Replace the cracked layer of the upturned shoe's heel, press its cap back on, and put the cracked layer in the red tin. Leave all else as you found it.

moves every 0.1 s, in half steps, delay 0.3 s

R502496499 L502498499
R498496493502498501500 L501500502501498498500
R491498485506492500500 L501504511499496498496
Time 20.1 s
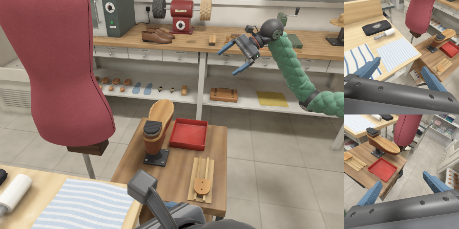C535 R556605489421560489457458580110e681667513 L483591302446562556579514560110e566643197

R478502472515482498500 L499512527498490493500
R464502455521474497495 L499518545497484489497
R451502442528464497500 L496526561496478484500
R445504434532458496500 L496530569496474482500
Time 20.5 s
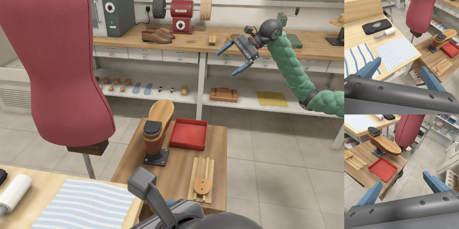C535 R555606487422561487453456577110e680666514 L483592304446564555578513562106e565643198

R448504439530462495494 L497530565496476484496
R456502445526468496500e468410527 L500524556495480486500
R468500456521472499500e463436513 L501518544497484489500
R469500459519474499500e439486496 L501518544497484489496
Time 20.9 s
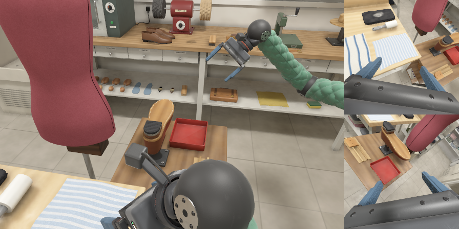C535 R543607475428567481434444551103e676651520 L482598318445572543567507574099e558641208

R464502455521472497500e396546471 L500520548497482489500
R455504449523468498500e365572448 L498524555497480487500
R449504443528464497495e371550450 L496528561496478484496
R445506434532460496500e377518456 L498530572496476482500e466456557
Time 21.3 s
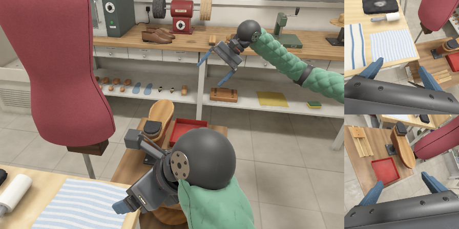C535 R535609466435572479425440527103e668637524 L482603329447578534558504582095e552639219

R443504432534456496493 L503530577494474482497e465426549
R442502429534454496500 L503530577494472482500e467426555
R440504429536454495500 L502532581495472480497e467420562
R437506432536456495497 L500530572496476482500e473422557
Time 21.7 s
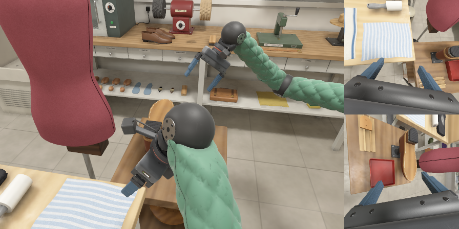C535 R522611455444580478420441491103e642646515 L481610344452585522543500590088e545635232

R435506431536454495495 L500524556497480487500e479448557
R439504432536456497500 L501512535498486491500e488478545
R442504431536456497497e422450457 L505506520500492494500e492488531
R439502432536456497500e430428467 L504500507e498494516
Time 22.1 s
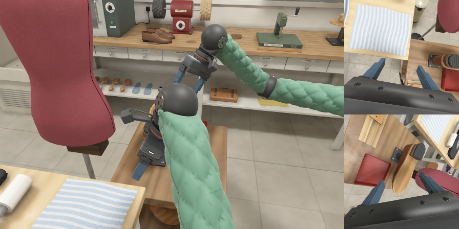C535 R508613440455587483428453450091e618643506 L481618360461591510525500597085e539617243

R440504437534456496500e432434461
R444508444532458496500e440438462
R454514455530462495497e448452462
R463518461526466496500e456476462
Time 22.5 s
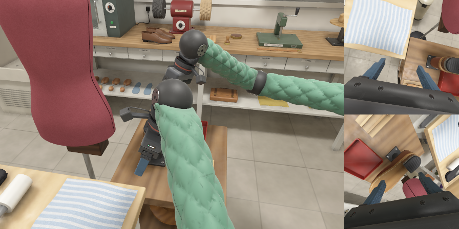C535 R494614426462592493449473418088e601631497 L481620364464593507519500598085e538612248

R469524467521472497500
R479522476515482500500
R491516487508490500500
R498506493504494501500
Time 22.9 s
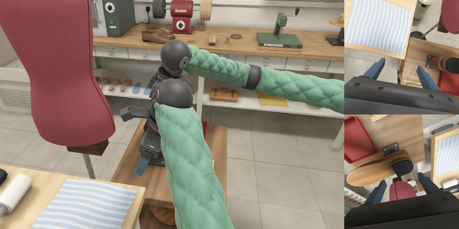C535 R484619417467594503474494404085e590621490 L481620365464593507519500598085e538612248

hold
R502496499500500500500
hold
hold
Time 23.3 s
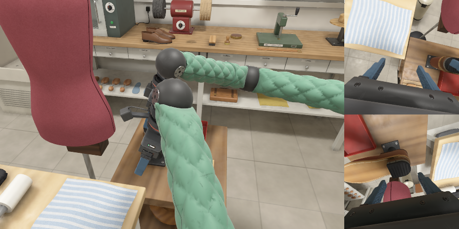C535 R481622415467594506481500402085e587620487 L481620365464593507519500598085e538612248

hold
hold
R503494497 L503494497
R503492495
L503494497
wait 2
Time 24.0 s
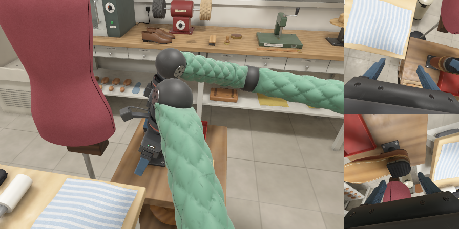C535 R481622415467594506481500402085e587620487 L481620364464593507519500598085e538612248

hold
R502508499500500500497
R502520499500500500493
R500530500
R500534500500498500500
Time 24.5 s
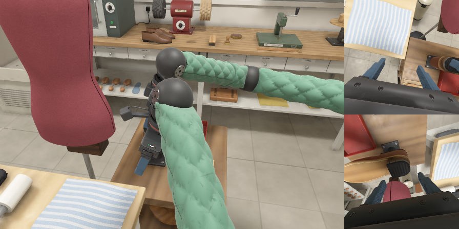C535 R481622414467594506481500402085e587620487 L481619364464593507519500598085e538612248

R501528498
R501518498
R503506497
hold
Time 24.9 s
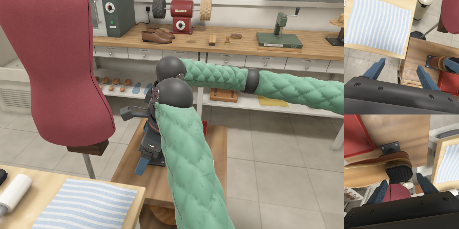C535 R481629415467594506481500402078e588624488 L481619364464593507519500598085e538612248

hold
R501496498502500501460
R501496498502500501460
R502496499500500500460
R503496497499500502460
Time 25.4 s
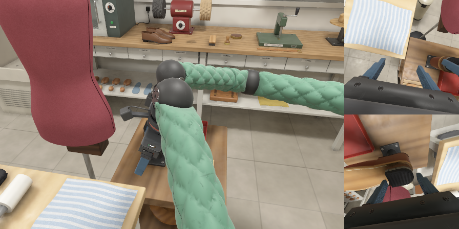C535 R481631415467594506481500402078e589625488 L481619364464593507519500598085e538612248

R503496497500500500490
R503496497500500500490
R503496497500500500490
hold
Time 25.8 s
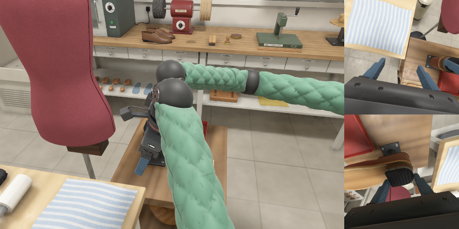C535 R481631415467594507481500402065e589625488 L481619364464593507519500598085e538612248

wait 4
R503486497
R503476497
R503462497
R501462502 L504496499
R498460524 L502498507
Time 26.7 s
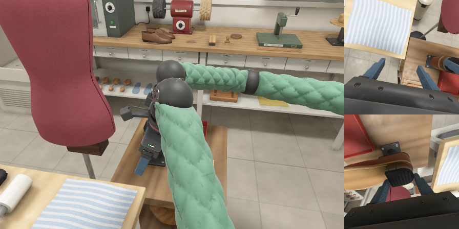C535 R481631415467594507481500402065e589625488 L481619364464593507519500598085e538612248

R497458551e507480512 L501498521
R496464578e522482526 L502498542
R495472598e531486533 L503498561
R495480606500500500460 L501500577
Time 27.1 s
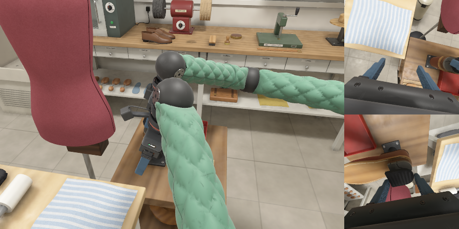C535 R481623417467594507481500402066e588622488 L481619365464593507519500598085e538612249

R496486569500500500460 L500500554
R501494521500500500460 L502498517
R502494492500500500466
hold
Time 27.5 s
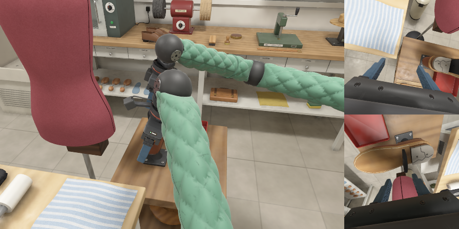C535 R480618437467594506482500402055e595617496 L481620378464593507519500598085e536611261

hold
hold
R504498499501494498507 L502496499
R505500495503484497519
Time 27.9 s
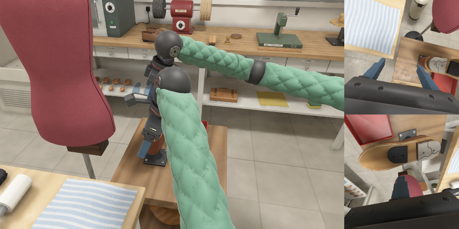C535 R480617439467594506482500402000e596617496 L481620380464593507519500598085e536610262

R507504489506470493500
R509508488507458487519
R511510490508448484500 L502498499
R513512491510442484517
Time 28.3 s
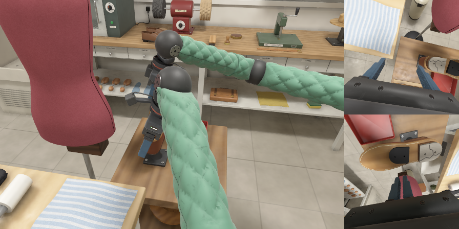C535 R480618440468595505487500401018e597617497 L481620380464593507519500598085e536610262

R513514491510440484500
R513512489510440484518e483480487
R513512491511440482500e487462493
R514510493511440482500e487456493
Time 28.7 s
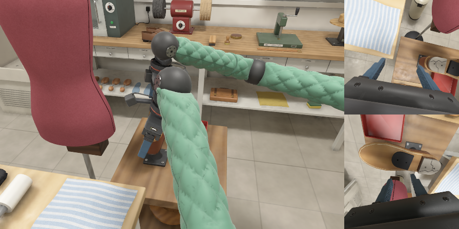C535 R482621438478597501524506403054e595616496 L481620380464593507519500598085e536611262

R515510491510440484500e486458490
R515512491510440484500e485460488
R512512493508446484500e485458488 Le499506510
R510510494508452486500e483466485 Le499508510
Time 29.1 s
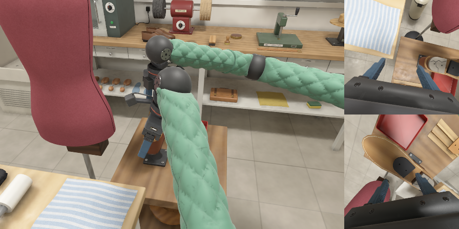C535 R484624436490600501565507424072e594609495 L481620380464593507519500598085e536610262

R507504496506466491500e487488486
R505502497503480495500
R504498499501490496500
hold
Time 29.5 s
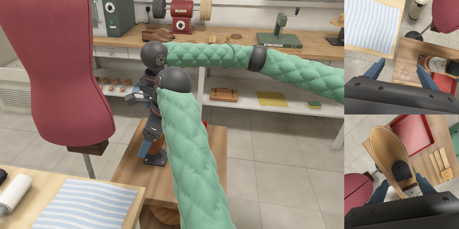C535 R486627435501600506590502457072e593600495 L481620380464593507519500598085e536611262

R503496497
hold
hold
hold
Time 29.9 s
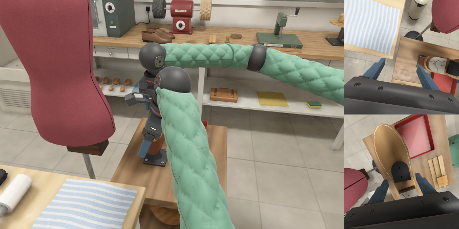C535 R487628435503600507594499466072e593599494 L481620380464593507519500598085e536611263

hold
R502498499498500501500
R502502501495500505500
R501510502490500506500
R501518504491500504496
R501528502493498502500
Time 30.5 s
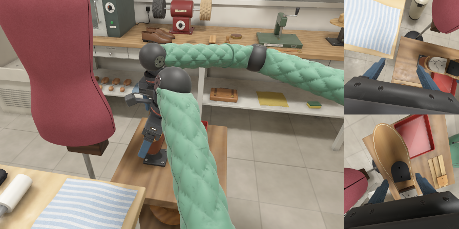C535 R487628435503600506594499466072e593599494 L481620380464593507519500598085e536611263

R501534498498498501494
R501526496
R503514497
hold
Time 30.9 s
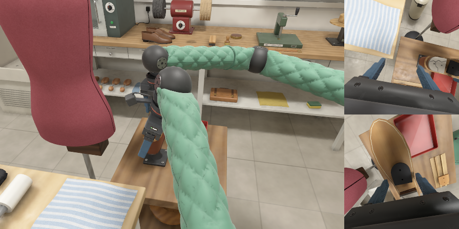C535 R487633436500600500594500467071e595603497 L481620380464593507519500598085e536611263

R502498499
R502496499500500500460
R502496499500500500460
R501496498500500500490
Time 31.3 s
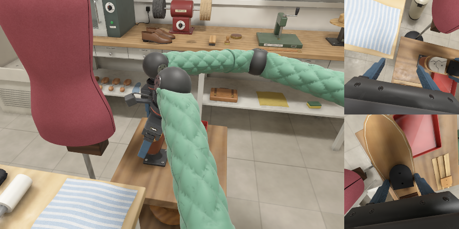C535 R487637436500600500594500467066e596605497 L481620380464593507519500598085e536611262

R501498498500500500490
R503498497500500500490
R503496497500500500490
hold
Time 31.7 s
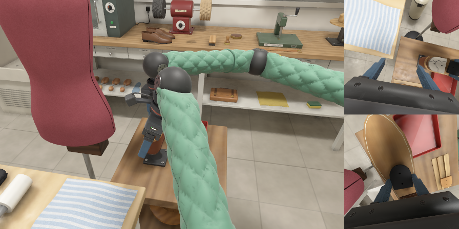C535 R487637436500600500594500467053e596605497 L481620380464593507519500598085e536611263

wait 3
R502486499
R502474499 L502496499
R501456504 L502496509
R498442514501500502500e492480492 L502498525
R492440537503500511500e503474503 L501498550
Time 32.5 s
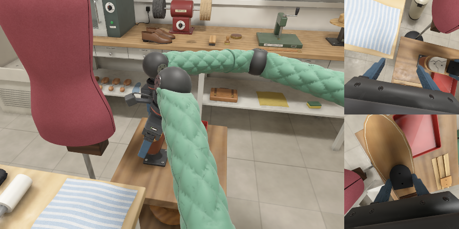C535 R487637436500600500594500467053e596605497 L481620380464593507519500598085e536611263

R484442560507500522500 L502498573
R481448580509500529500 L502498594
R479454588511500530500 L500504601
R479458581511500528500 L500506595
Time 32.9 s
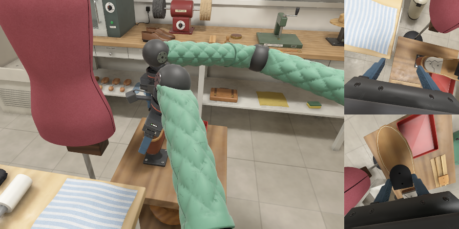C535 R486626441497600501594504467053e597600498 L481620386464593507519500598085e535611269

R483464566508500523500 L500510579
R488472545506498518500 L499514551
R495482526505500512500 L500514525
R497490510 L502508507
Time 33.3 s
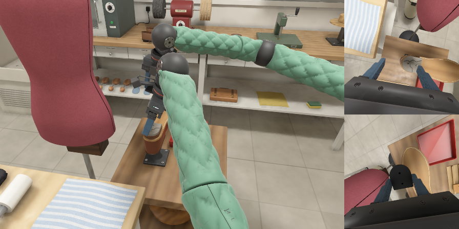C535 R481617459476597508591525468053e605598504 L481621407464593506519501598085e536607288

hold
hold
hold
hold
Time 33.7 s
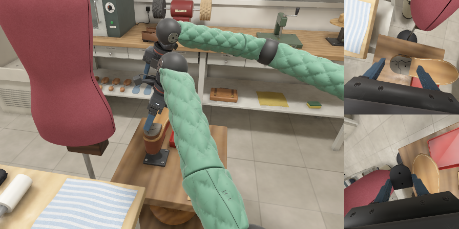C535 R479613466467594512589535469053e609597507 L481625415464593507519500598085e537608295

hold
hold
hold
hold
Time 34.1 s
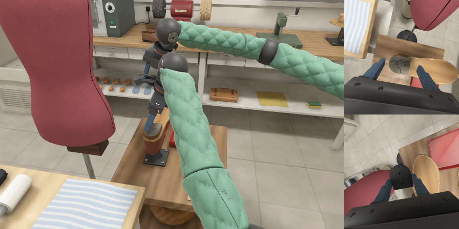C535 R480614467468594512589534469053e609598507 L481625416464593507519500598085e537608295

R502496494 L501496496
hold
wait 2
L503506497500502500497
L503518497
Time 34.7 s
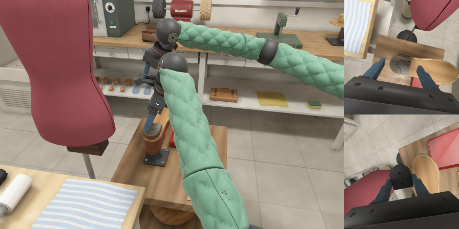C535 R479614466468594512589534469053e609598507 L481625415464593507519500598085e537608295

L501528496
L499532496500500500495
L501526496
L503514497
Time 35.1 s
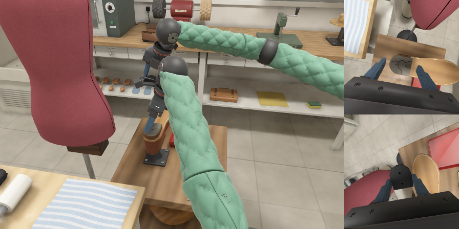C535 R479614466468594512589534469053e609598507 L481628415464593507520500598082e537609294

L503504497
hold
L502496499502500501460
L502496499502500501460
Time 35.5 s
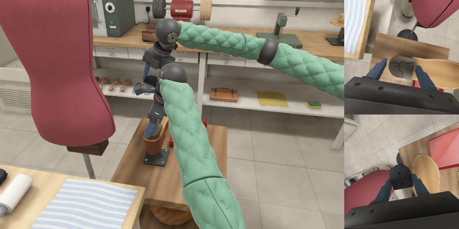C535 R479614466468594512589534469053e609598507 L481633415464593507520500598077e537612293

L501498496500500500490
L503498497500500500490
L503498497500500500490
hold
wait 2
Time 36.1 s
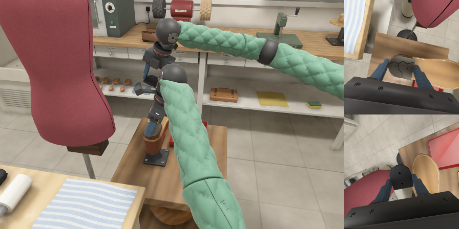C535 R479614466468594512589534469053e609598507 L481633415464593508520500598065e537613293

hold
L501488496
L503476497e503502521
L505462497e503496521
Re493500494 L510460501e502488523
L530464512e503484521
L552476524500502500500e505496530
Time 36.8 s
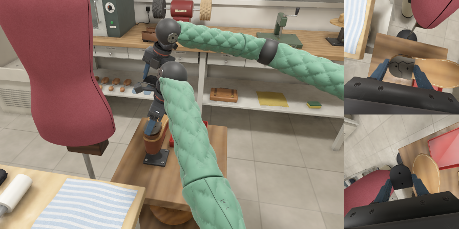C535 R479614466468594512589534469053e609597507 L481630415464593508520500598065e537612293

Re489506493 L571490535500504500500
L585506545500506500500
L588518550500506500500
L584524551500504500500
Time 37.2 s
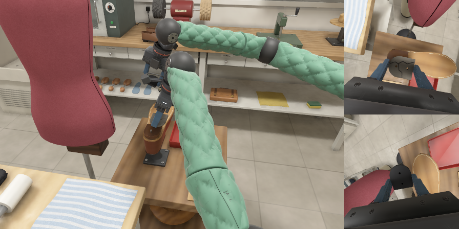C535 R479613466468594512589534469053e610596507 L489625418464593508521500598065e537609296

L575542555500506500500
L560556555500506500500
L549566558501506498500
L539572558500506500500
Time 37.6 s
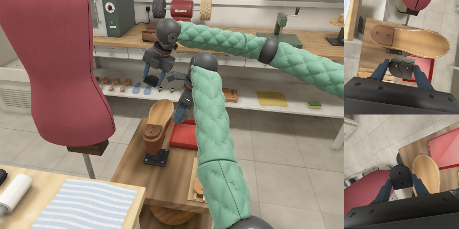C535 R479614466468594512589534469053e609596507 L507630429464593509525500597065e539613303

L534576559500506500500
L531574556500506500500
L528568551
L524558543502504501500
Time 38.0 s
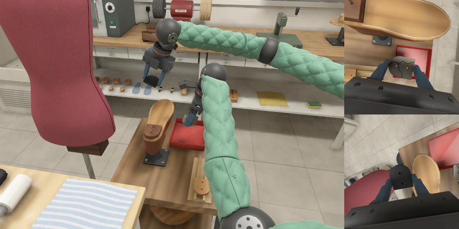C535 R479614466468594512589534469053e609596507 L517645442465593510529501596065e542620312

L517542529
L510522517
L506506508
L504500501
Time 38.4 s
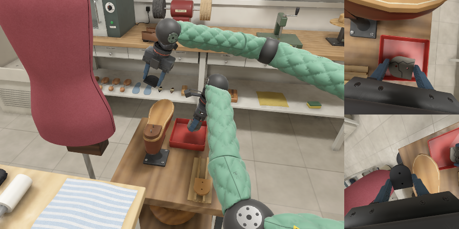C535 R479614466468594512589534469053e609596507 L522660453465593511532501595065e546627321

hold
hold
L501504496
L501514496
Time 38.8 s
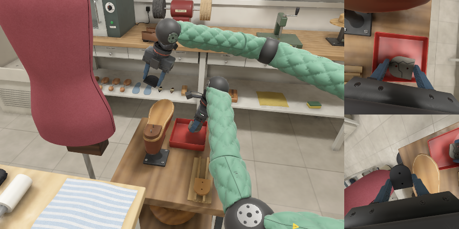C535 R479614466468594512589534469053e609596507 L523662455465593512533500595065e547628323

L502528499
L502538499
L501540498
L501534498
L501522498
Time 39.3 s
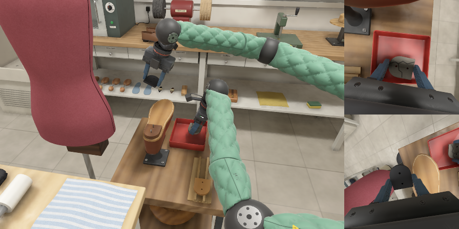C535 R479614466468594512589534469053e609596507 L523666455465593512533500595065e547630323

L502514499
hold
hold
hold
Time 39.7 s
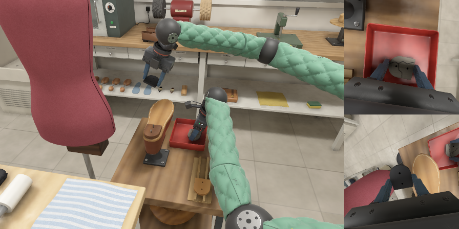C535 R479614466468594512589534469053e609596507 L523674455465593512533500595065e548634322

hold
hold
L502496501
hold
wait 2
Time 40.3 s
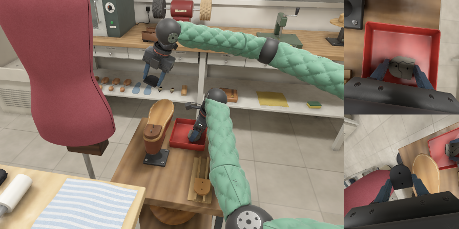C535 R479614466468594512589534469053e609596507 L523675455465593512533500595065e548635322

L501496496500500500515
hold
hold
hold
hold
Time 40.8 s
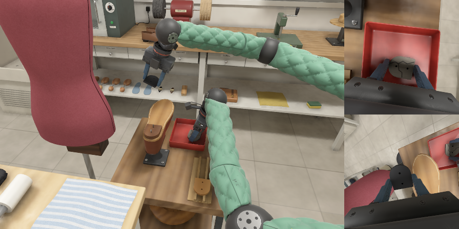C535 R479614466468594512589534469053e609596507 L523675455465593512533500595065e548635322

hold
L502490499
L502478499
L501458496
L503438490
L504434470500496500500e492484490
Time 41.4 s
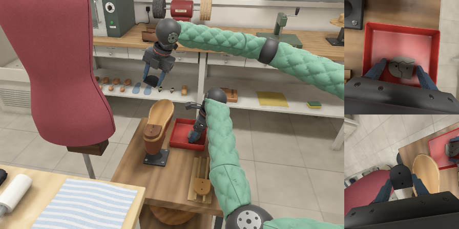C535 R479614466468594512589534469053e609596507 L523675455465593512533500595080e548634322

L505448441500494500500e487498463
L506472415501494498500
L504488396501494498500
L506500388499496498503
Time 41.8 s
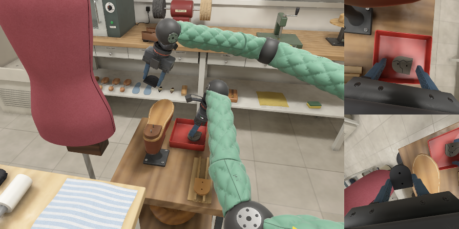C535 R479614466468594512589534469053e609597507 L523664452465593511531500595080e546630320

L507504386498496499500
L506506388498494499500
L506506388499494498500
L507504386499494498500
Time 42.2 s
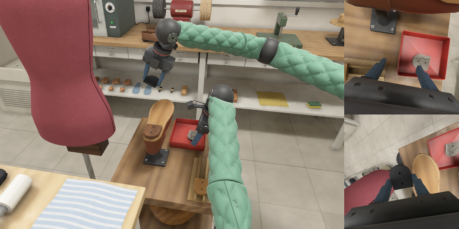C535 R479614466468594512589534469053e609596507 L523661432465593510528500596080e541632302

L507506384499494498500
L507506392
L506504405499496498500
L506502423
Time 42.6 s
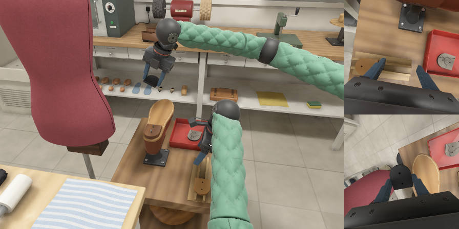C535 R479614466468594512589534469053e609597507 L524662408465593509524500597083e539635280

L503502447500496500500
L503500472
hold
hold
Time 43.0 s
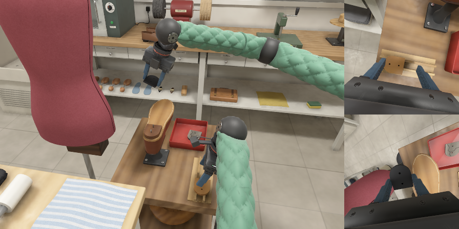C535 R479613466468594512589534469053e609597507 L525663387466594507521500598083e540637260

hold
hold
hold
L501506498
L501518496500500500495
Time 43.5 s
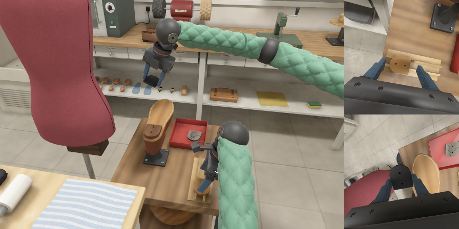C535 R479614466468594512589534469053e609597507 L525664384466594507520500598083e540638257

L501530496500498500500
L501534496
L501528498
L502516499
L502506499
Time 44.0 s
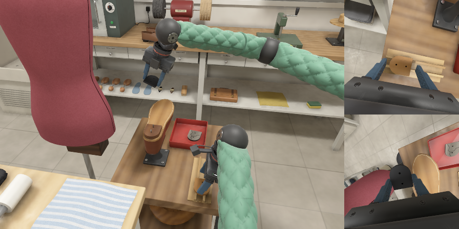C535 R479614466468594512589534469053e609597507 L524668384466594507519500598078e541640257

hold
hold
L501498498500500500460
L501498498500500500460
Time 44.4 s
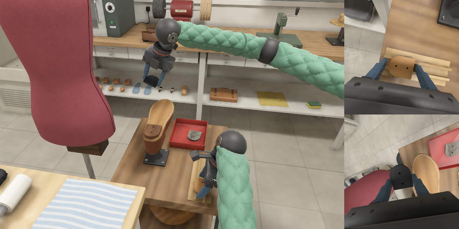C535 R479614466468594512589534469053e609597507 L524672384466594507519500598078e542642256

L502496499500500500460
L503496497500500500490
L502496499500500500490
L502496499500500500490
hold
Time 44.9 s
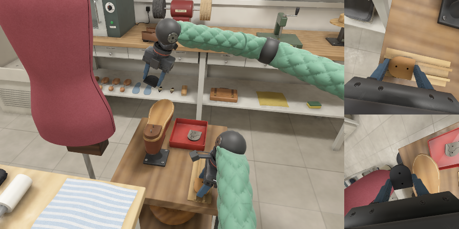C535 R479614466468594512589534469053e609597507 L524673384466594506519500598065e542642256

hold
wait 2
L501486498
L500470500
L492446506
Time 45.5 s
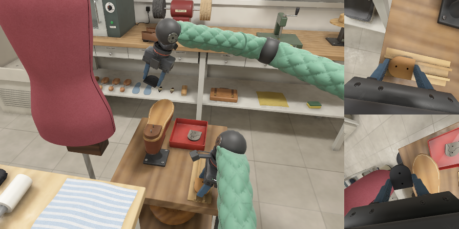C535 R479614466468594512589534469053e609597507 L524672384466594506519500598065e542642256

L480426513
L467412522e479434532
L457404530e476408535
L452404533
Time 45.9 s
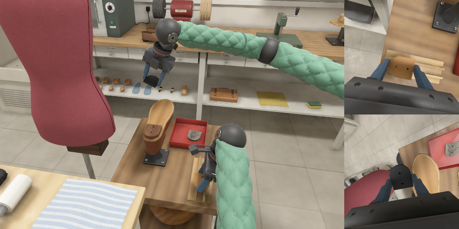C535 R479614466468594512589534469053e609597507 L523665385466594506519500598065e541639257

L450404534
L448408534
L443410537500502500500
L437422542
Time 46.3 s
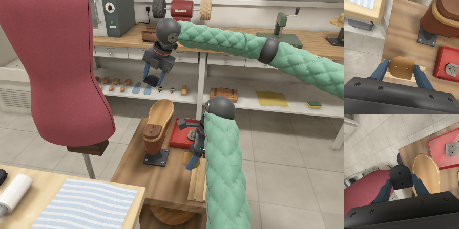C535 R479614466468594512589534469053e609597507 L513645392466594506519500598065e537623264

L429432550
L424458555
L422484554
L433502544
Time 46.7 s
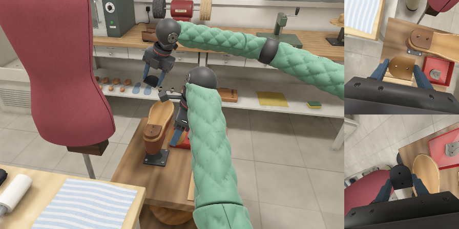C535 R479614466468594512589534469053e609597507 L500628401467594506520501598065e535610275

L445508535501502502500
L466514520
L485516509
L495510503501500502500
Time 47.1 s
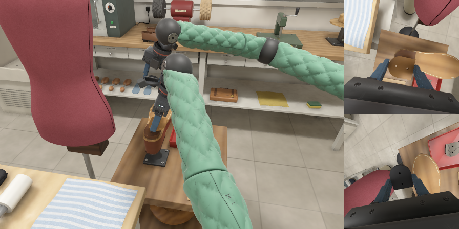C535 R479614466468594512589534469053e609597507 L485625413468594506520501598065e536604290

L500502500
hold
hold
hold
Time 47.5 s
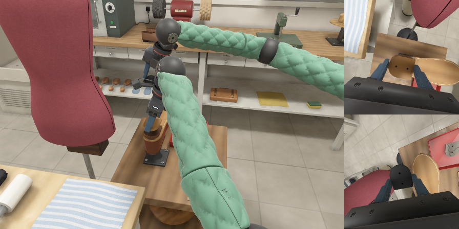C535 R479614466468594512589534469053e609597507 L481628415466594507521500598065e537605293

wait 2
L502500499
L502504499
L502506499
L501506496
L501506496
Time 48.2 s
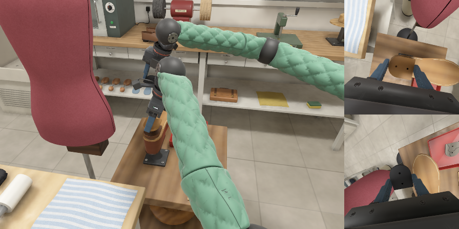C535 R479614466468594512589534469053e609597507 L481629415466594507521500598065e537605293

L503506497
L502506499
L502508499
L502508499
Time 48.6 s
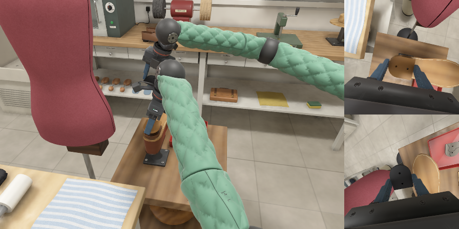C535 R479614466468594512589534469053e609597507 L481631415466594507521500598065e537606293

L502504499
hold
hold
L502496499500500500517
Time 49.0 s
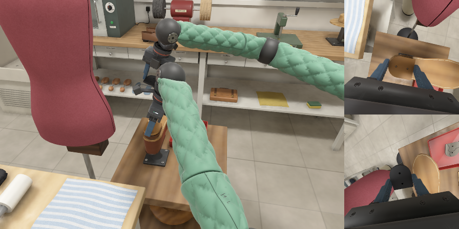C535 R479614466468594512589534469053e609597507 L481633415466594507521500598065e537607293

hold
hold
hold
hold
hold
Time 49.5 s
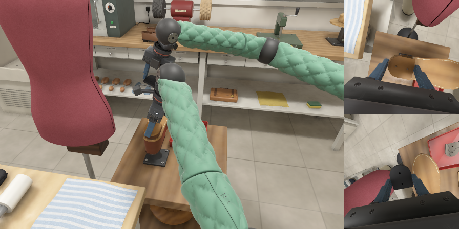C535 R479614466468594512589534469053e609597507 L481634415466594507521500598079e537608293

R503494495496498501500 L501490496
R507492489491498502500 L503480497
R513490481482496504500 L505460495
R518488470472494505500 L510436492502500501500
R525486461459494506500 L514430493516500496500
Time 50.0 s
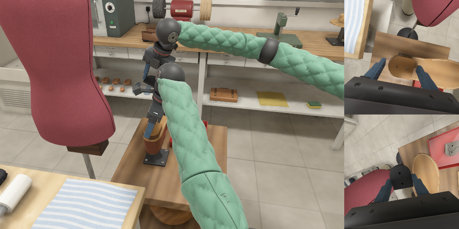C535 R479613466467594509589534469053e610597507 L481633415466594507521500598082e537607293

R529482454452492508500 L516448500538502489500
R530480450448490509500 L516462502555504486500
R528480447449490507500e529536516 L514466502560504485500e502590453
R530478450449490507500 L516464502562506485500
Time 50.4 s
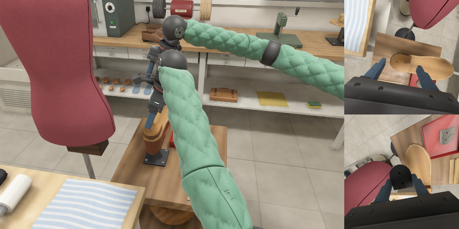C535 R484611459463592486589530465053e614600510 L483621415469594515521492597082e536603291

R531476452448490509500 L522462504560506485500
R532476455446492509500 L523458500562504485500
R531476454448492509500 L523458498562504485500
R526476455448490509500 L522458495562506485503
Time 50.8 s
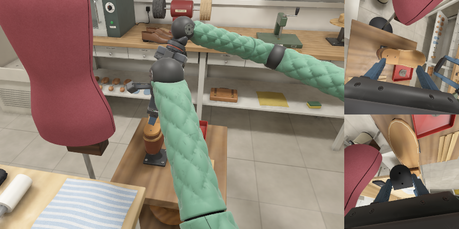C535 R489608448460578452589523461053e622607515 L486613415480582554521449584082e536619279

R522476454448490509500e516548502 L522456495562506485500
R519478458448490509500 L520458495557504486500
R519478459448490509500 L519460492553504487500
R518478455446490509500 L516466494544504489500
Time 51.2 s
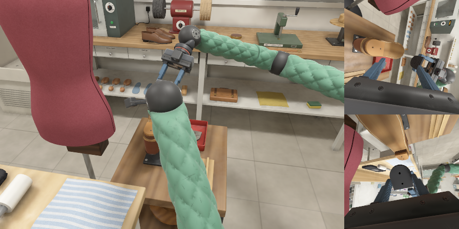C535 R495603439459551424591514460053e630616518 L491605415491552585515416553085e540639271

R513476450446492509500 L510478494529502493500
R507478450450492510500 L507486498516500496500
R502482453454492509500e465612452
R499486463463494507500e459616442
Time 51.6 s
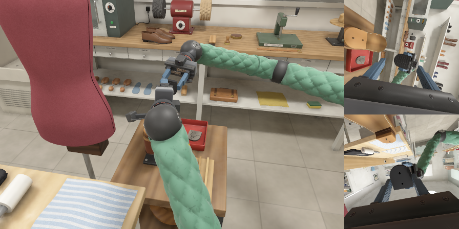C535 R498599430462516409593506463053e633627517 L494597414497521598507402521085e546658271

R498492475476496504500e466594448
R502494486487496503500
hold
hold
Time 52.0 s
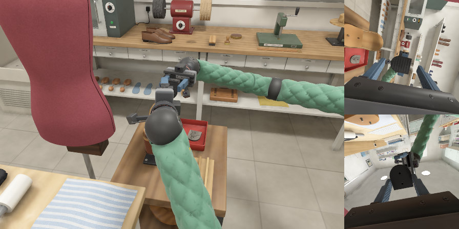C535 R498596422466486407594501466053e629647510 L494597414497517599505402517085e548662272

hold
hold
hold
hold
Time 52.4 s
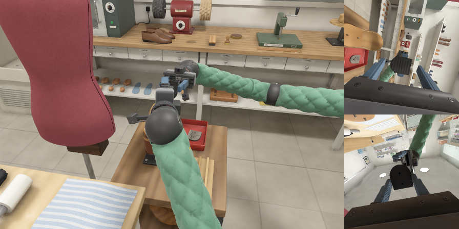C535 R498595421468483407595500467053e627653507 L494597414497517599505402517085e548662273

hold
hold
hold
R502496499
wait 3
L505498505502500501497
L509500515502500501493e503508528
L512502526
L515502531
L512500526
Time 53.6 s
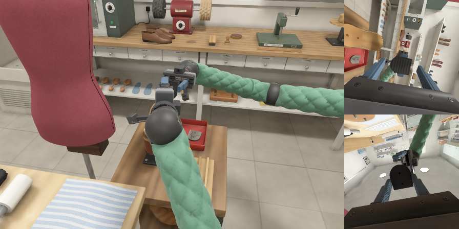C535 R498596421468483407595500467053e627653507 L494597414497516599505402516085e548662273

L509498515
hold
hold
hold
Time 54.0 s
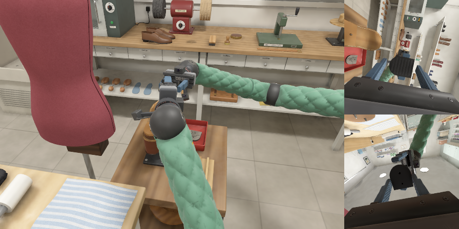C535 R498596421468483407595500467053e627653507 L496598420497516599505401516078e549663278

L502496499499500502460
L502496499499500502460
L502496499500500500460
L503498497502500501460
L503496497502500501490
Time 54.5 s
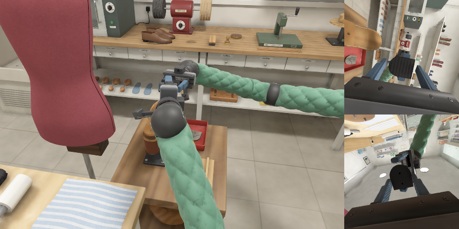C535 R498596421468483407595500467053e627653507 L497598421497516599506402516078e549662278

R502496499 L502496499500500500490
L502496499500500500490
hold
hold
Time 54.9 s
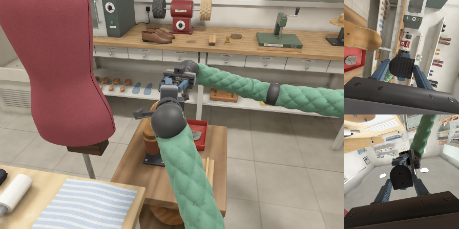C535 R498596421468483407595500467053e627653507 L497598421497516599506401516064e549663278

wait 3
R502496499500500500521
hold
hold
L503496497500500500490
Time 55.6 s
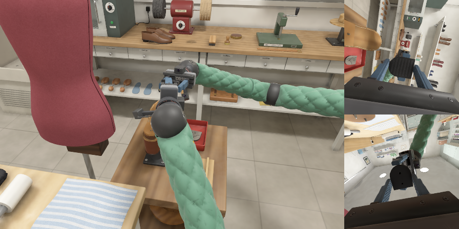C535 R498596421468483407595500467053e627653507 L497598421497516599506402516064e549663278

L503496497500500500490
L503496497500500500490
R504498501
R508498510e499522489
R510500519504502501500e499522489
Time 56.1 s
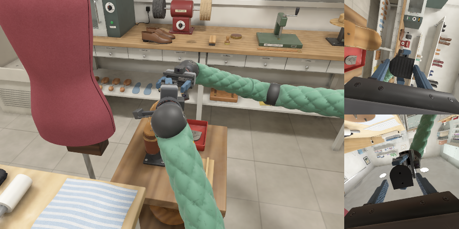C535 R498596421468483407595500467074e627653507 L497598421497516599506402516063e549663278

R507502520511502499500e499510496
R508504523522504495500e503480511 L501498498498500501500
R509506527537506493500 L499500498493500502500
R511508536548508492503 L497506495484498504500
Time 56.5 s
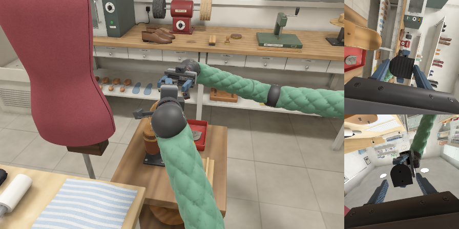C535 R499596424467485407594501467074e628655506 L497598421497516599506402516063e549663278

R509508546556510492500 L491514494471498507500
R506510549556510490500 L487518493460498510500
R504508549556510490500 L484522492453496513500
R504506547558510490500e487430509 L484526490449496514500
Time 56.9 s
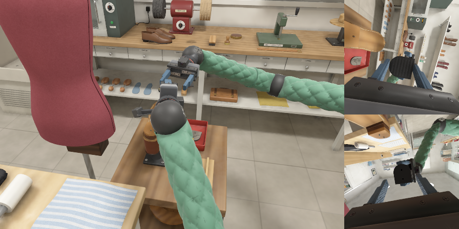C535 R501599432463513408593505463077e632644513 L496600421496525597508403525063e547660277

R504504547558510490500e481436503 L483526487449496512500
R502502548558512490500 L483522485449496512500
R501502552558512490500 L483522485447496513500
R500500554558510490500 L485520486449496514500
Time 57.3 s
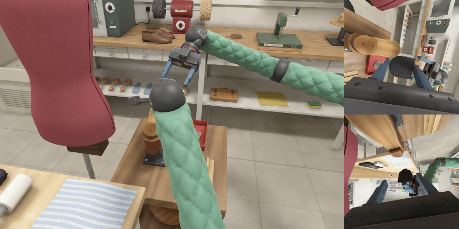C535 R501601442459552425591514460077e634627518 L492606420490555583516419556063e540642274

R502498556561510489500 L485520486447496513500
R503498552556510490503 L487518486449496514500
R502496554556510490500 L489516487449496514500
R501494552556510490500e467464485 L485524486451496514500
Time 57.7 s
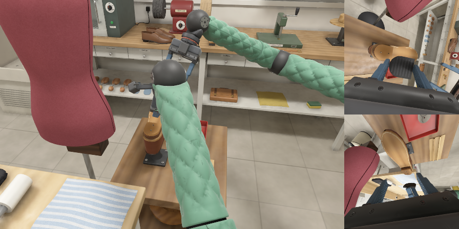C535 R501602455459581458589524461077e630615518 L488612418481581556521448583063e536622278

R501494544550508492500e471468486 L478538488456496511500
R502494533537506493500e476486488 L477546492464496509500
R503496519524504494500 L488540499476498506500
R502496509515502498500 L496530499486500505500
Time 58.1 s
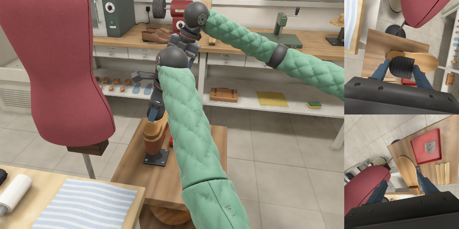C535 R502602467465594497588532466080e625607516 L484617415470593523522483596063e536606286

L501524498
L503516497
hold
hold
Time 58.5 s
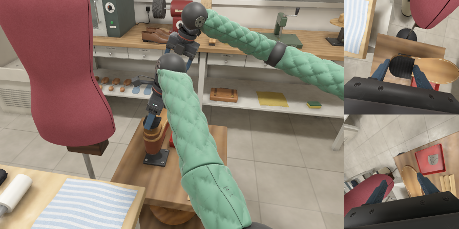C535 R502602471468594513589534469080e622604514 L481626415466594507521500598063e536603293

hold
hold
hold
hold
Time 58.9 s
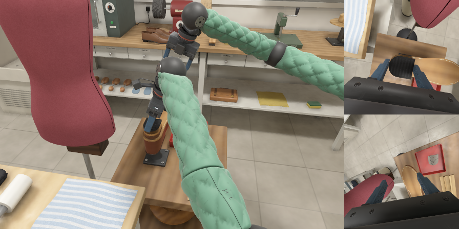C535 R502602471468594513589535469080e622604514 L481628415466594507521500598064e536604292

L502498499
L502502499
L502506499
L503506497
L503506497
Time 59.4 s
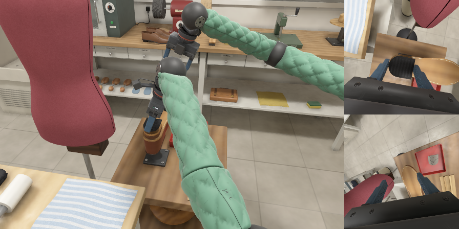C535 R502602471468594513589534469080e622604514 L481628415466594507521500598065e536604292

L502506499
L502508499
L502510499e502520517
Re491502496 L503512497
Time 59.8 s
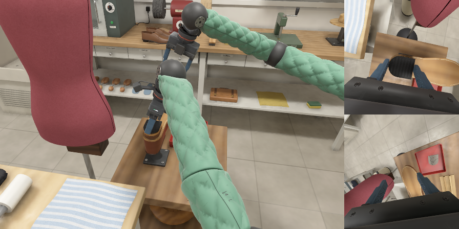C535 R502602471468594513589534469080e622604514 L481630415466594508521500598065e536605292

L501516498e502518515
R502496499 L501498498500500500500
L501498496
L501498496501500498500
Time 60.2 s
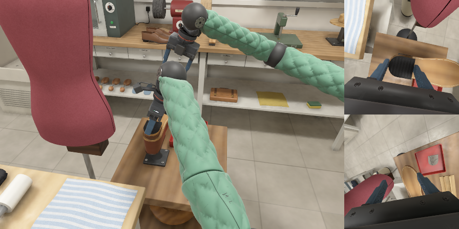C535 R502602471468594513589534469080e622605514 L481631415465593508521500598065e536606292

hold
R503494495
hold
L503496497
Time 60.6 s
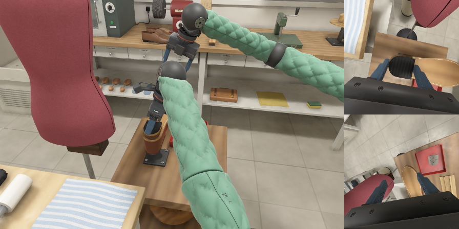C535 R502603471468594513589534469080e622605514 L481631415466594508521500598065e536606292

L503494497
L503492497
hold
hold
L501490496
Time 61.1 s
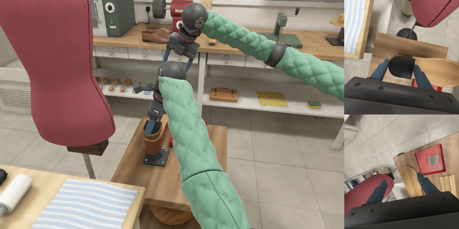C535 R502603471468594513589534469080e622605514 L481631415466594508521500598065e536606292

L501488496501500498500
hold
hold
L503496497
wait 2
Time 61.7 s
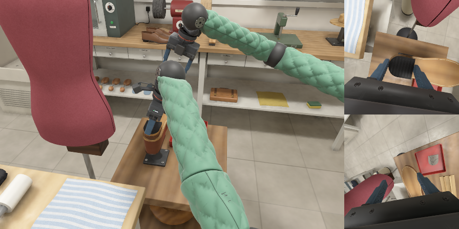C535 R502603471468594513589534469080e622604514 L481631415467594508521500598065e536606292

hold
L503496497500500500519
hold
hold
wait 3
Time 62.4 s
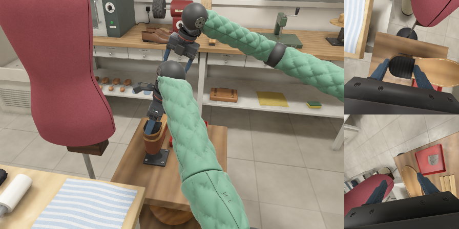C535 R502603471468594513589534469080e622604514 L481631415467594508521500598065e536606292

L502490499
L501476498
L506458491
L519442476
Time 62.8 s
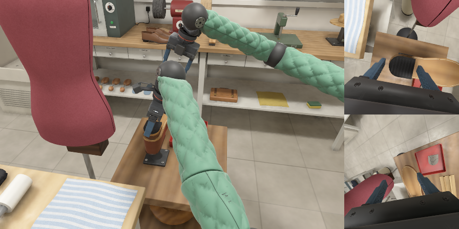C535 R502603471468594513589534469080e622605514 L481631415467594508521500598084e536606292

L531434454
L544440433
L552448420
L551454424
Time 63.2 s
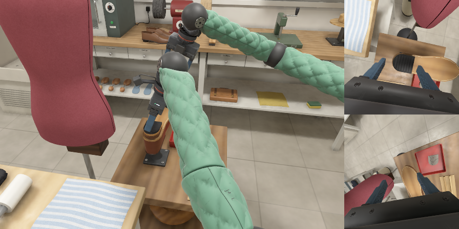C535 R502603471468594513589534469080e622605514 L483622412466594508521500598084e536602291

L543462439e502474447
L530476458e503462464
L519484474
hold
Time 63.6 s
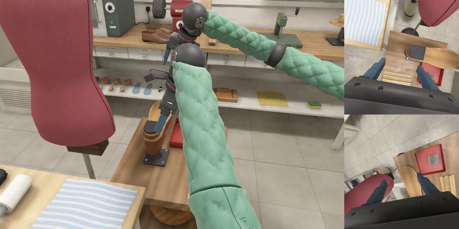C535 R502602471468594513589535469080e622605514 L493612396466594508521499598084e535599275

hold
hold
hold
hold
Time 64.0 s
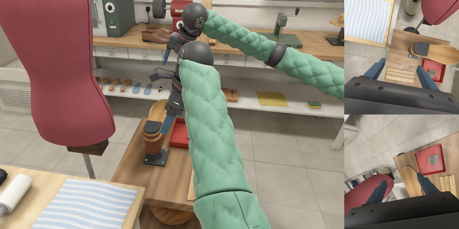C535 R502602471468594513589534469080e622605514 L496609392466594508521500598084e536593268

hold
hold
hold
hold
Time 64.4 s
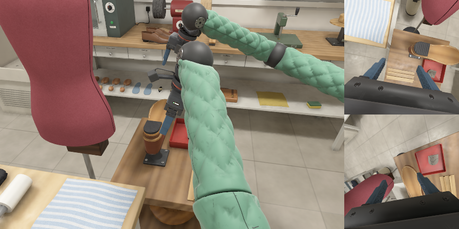C535 R502602471468594513589534469080e622605514 L496609392467594508521500598084e536593268

hold
hold
hold
hold
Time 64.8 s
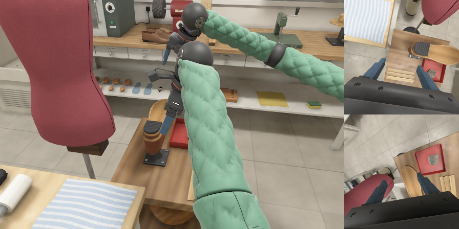C535 R502603471468594513589534469080e622605514 L496609392467594508521500598084e536593268

hold
hold
hold
hold
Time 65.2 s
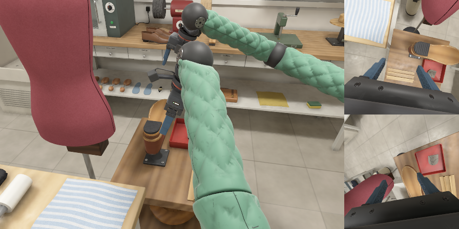C535 R502603471468594513589534469080e622605514 L496609392467594508521500598084e536593268

done
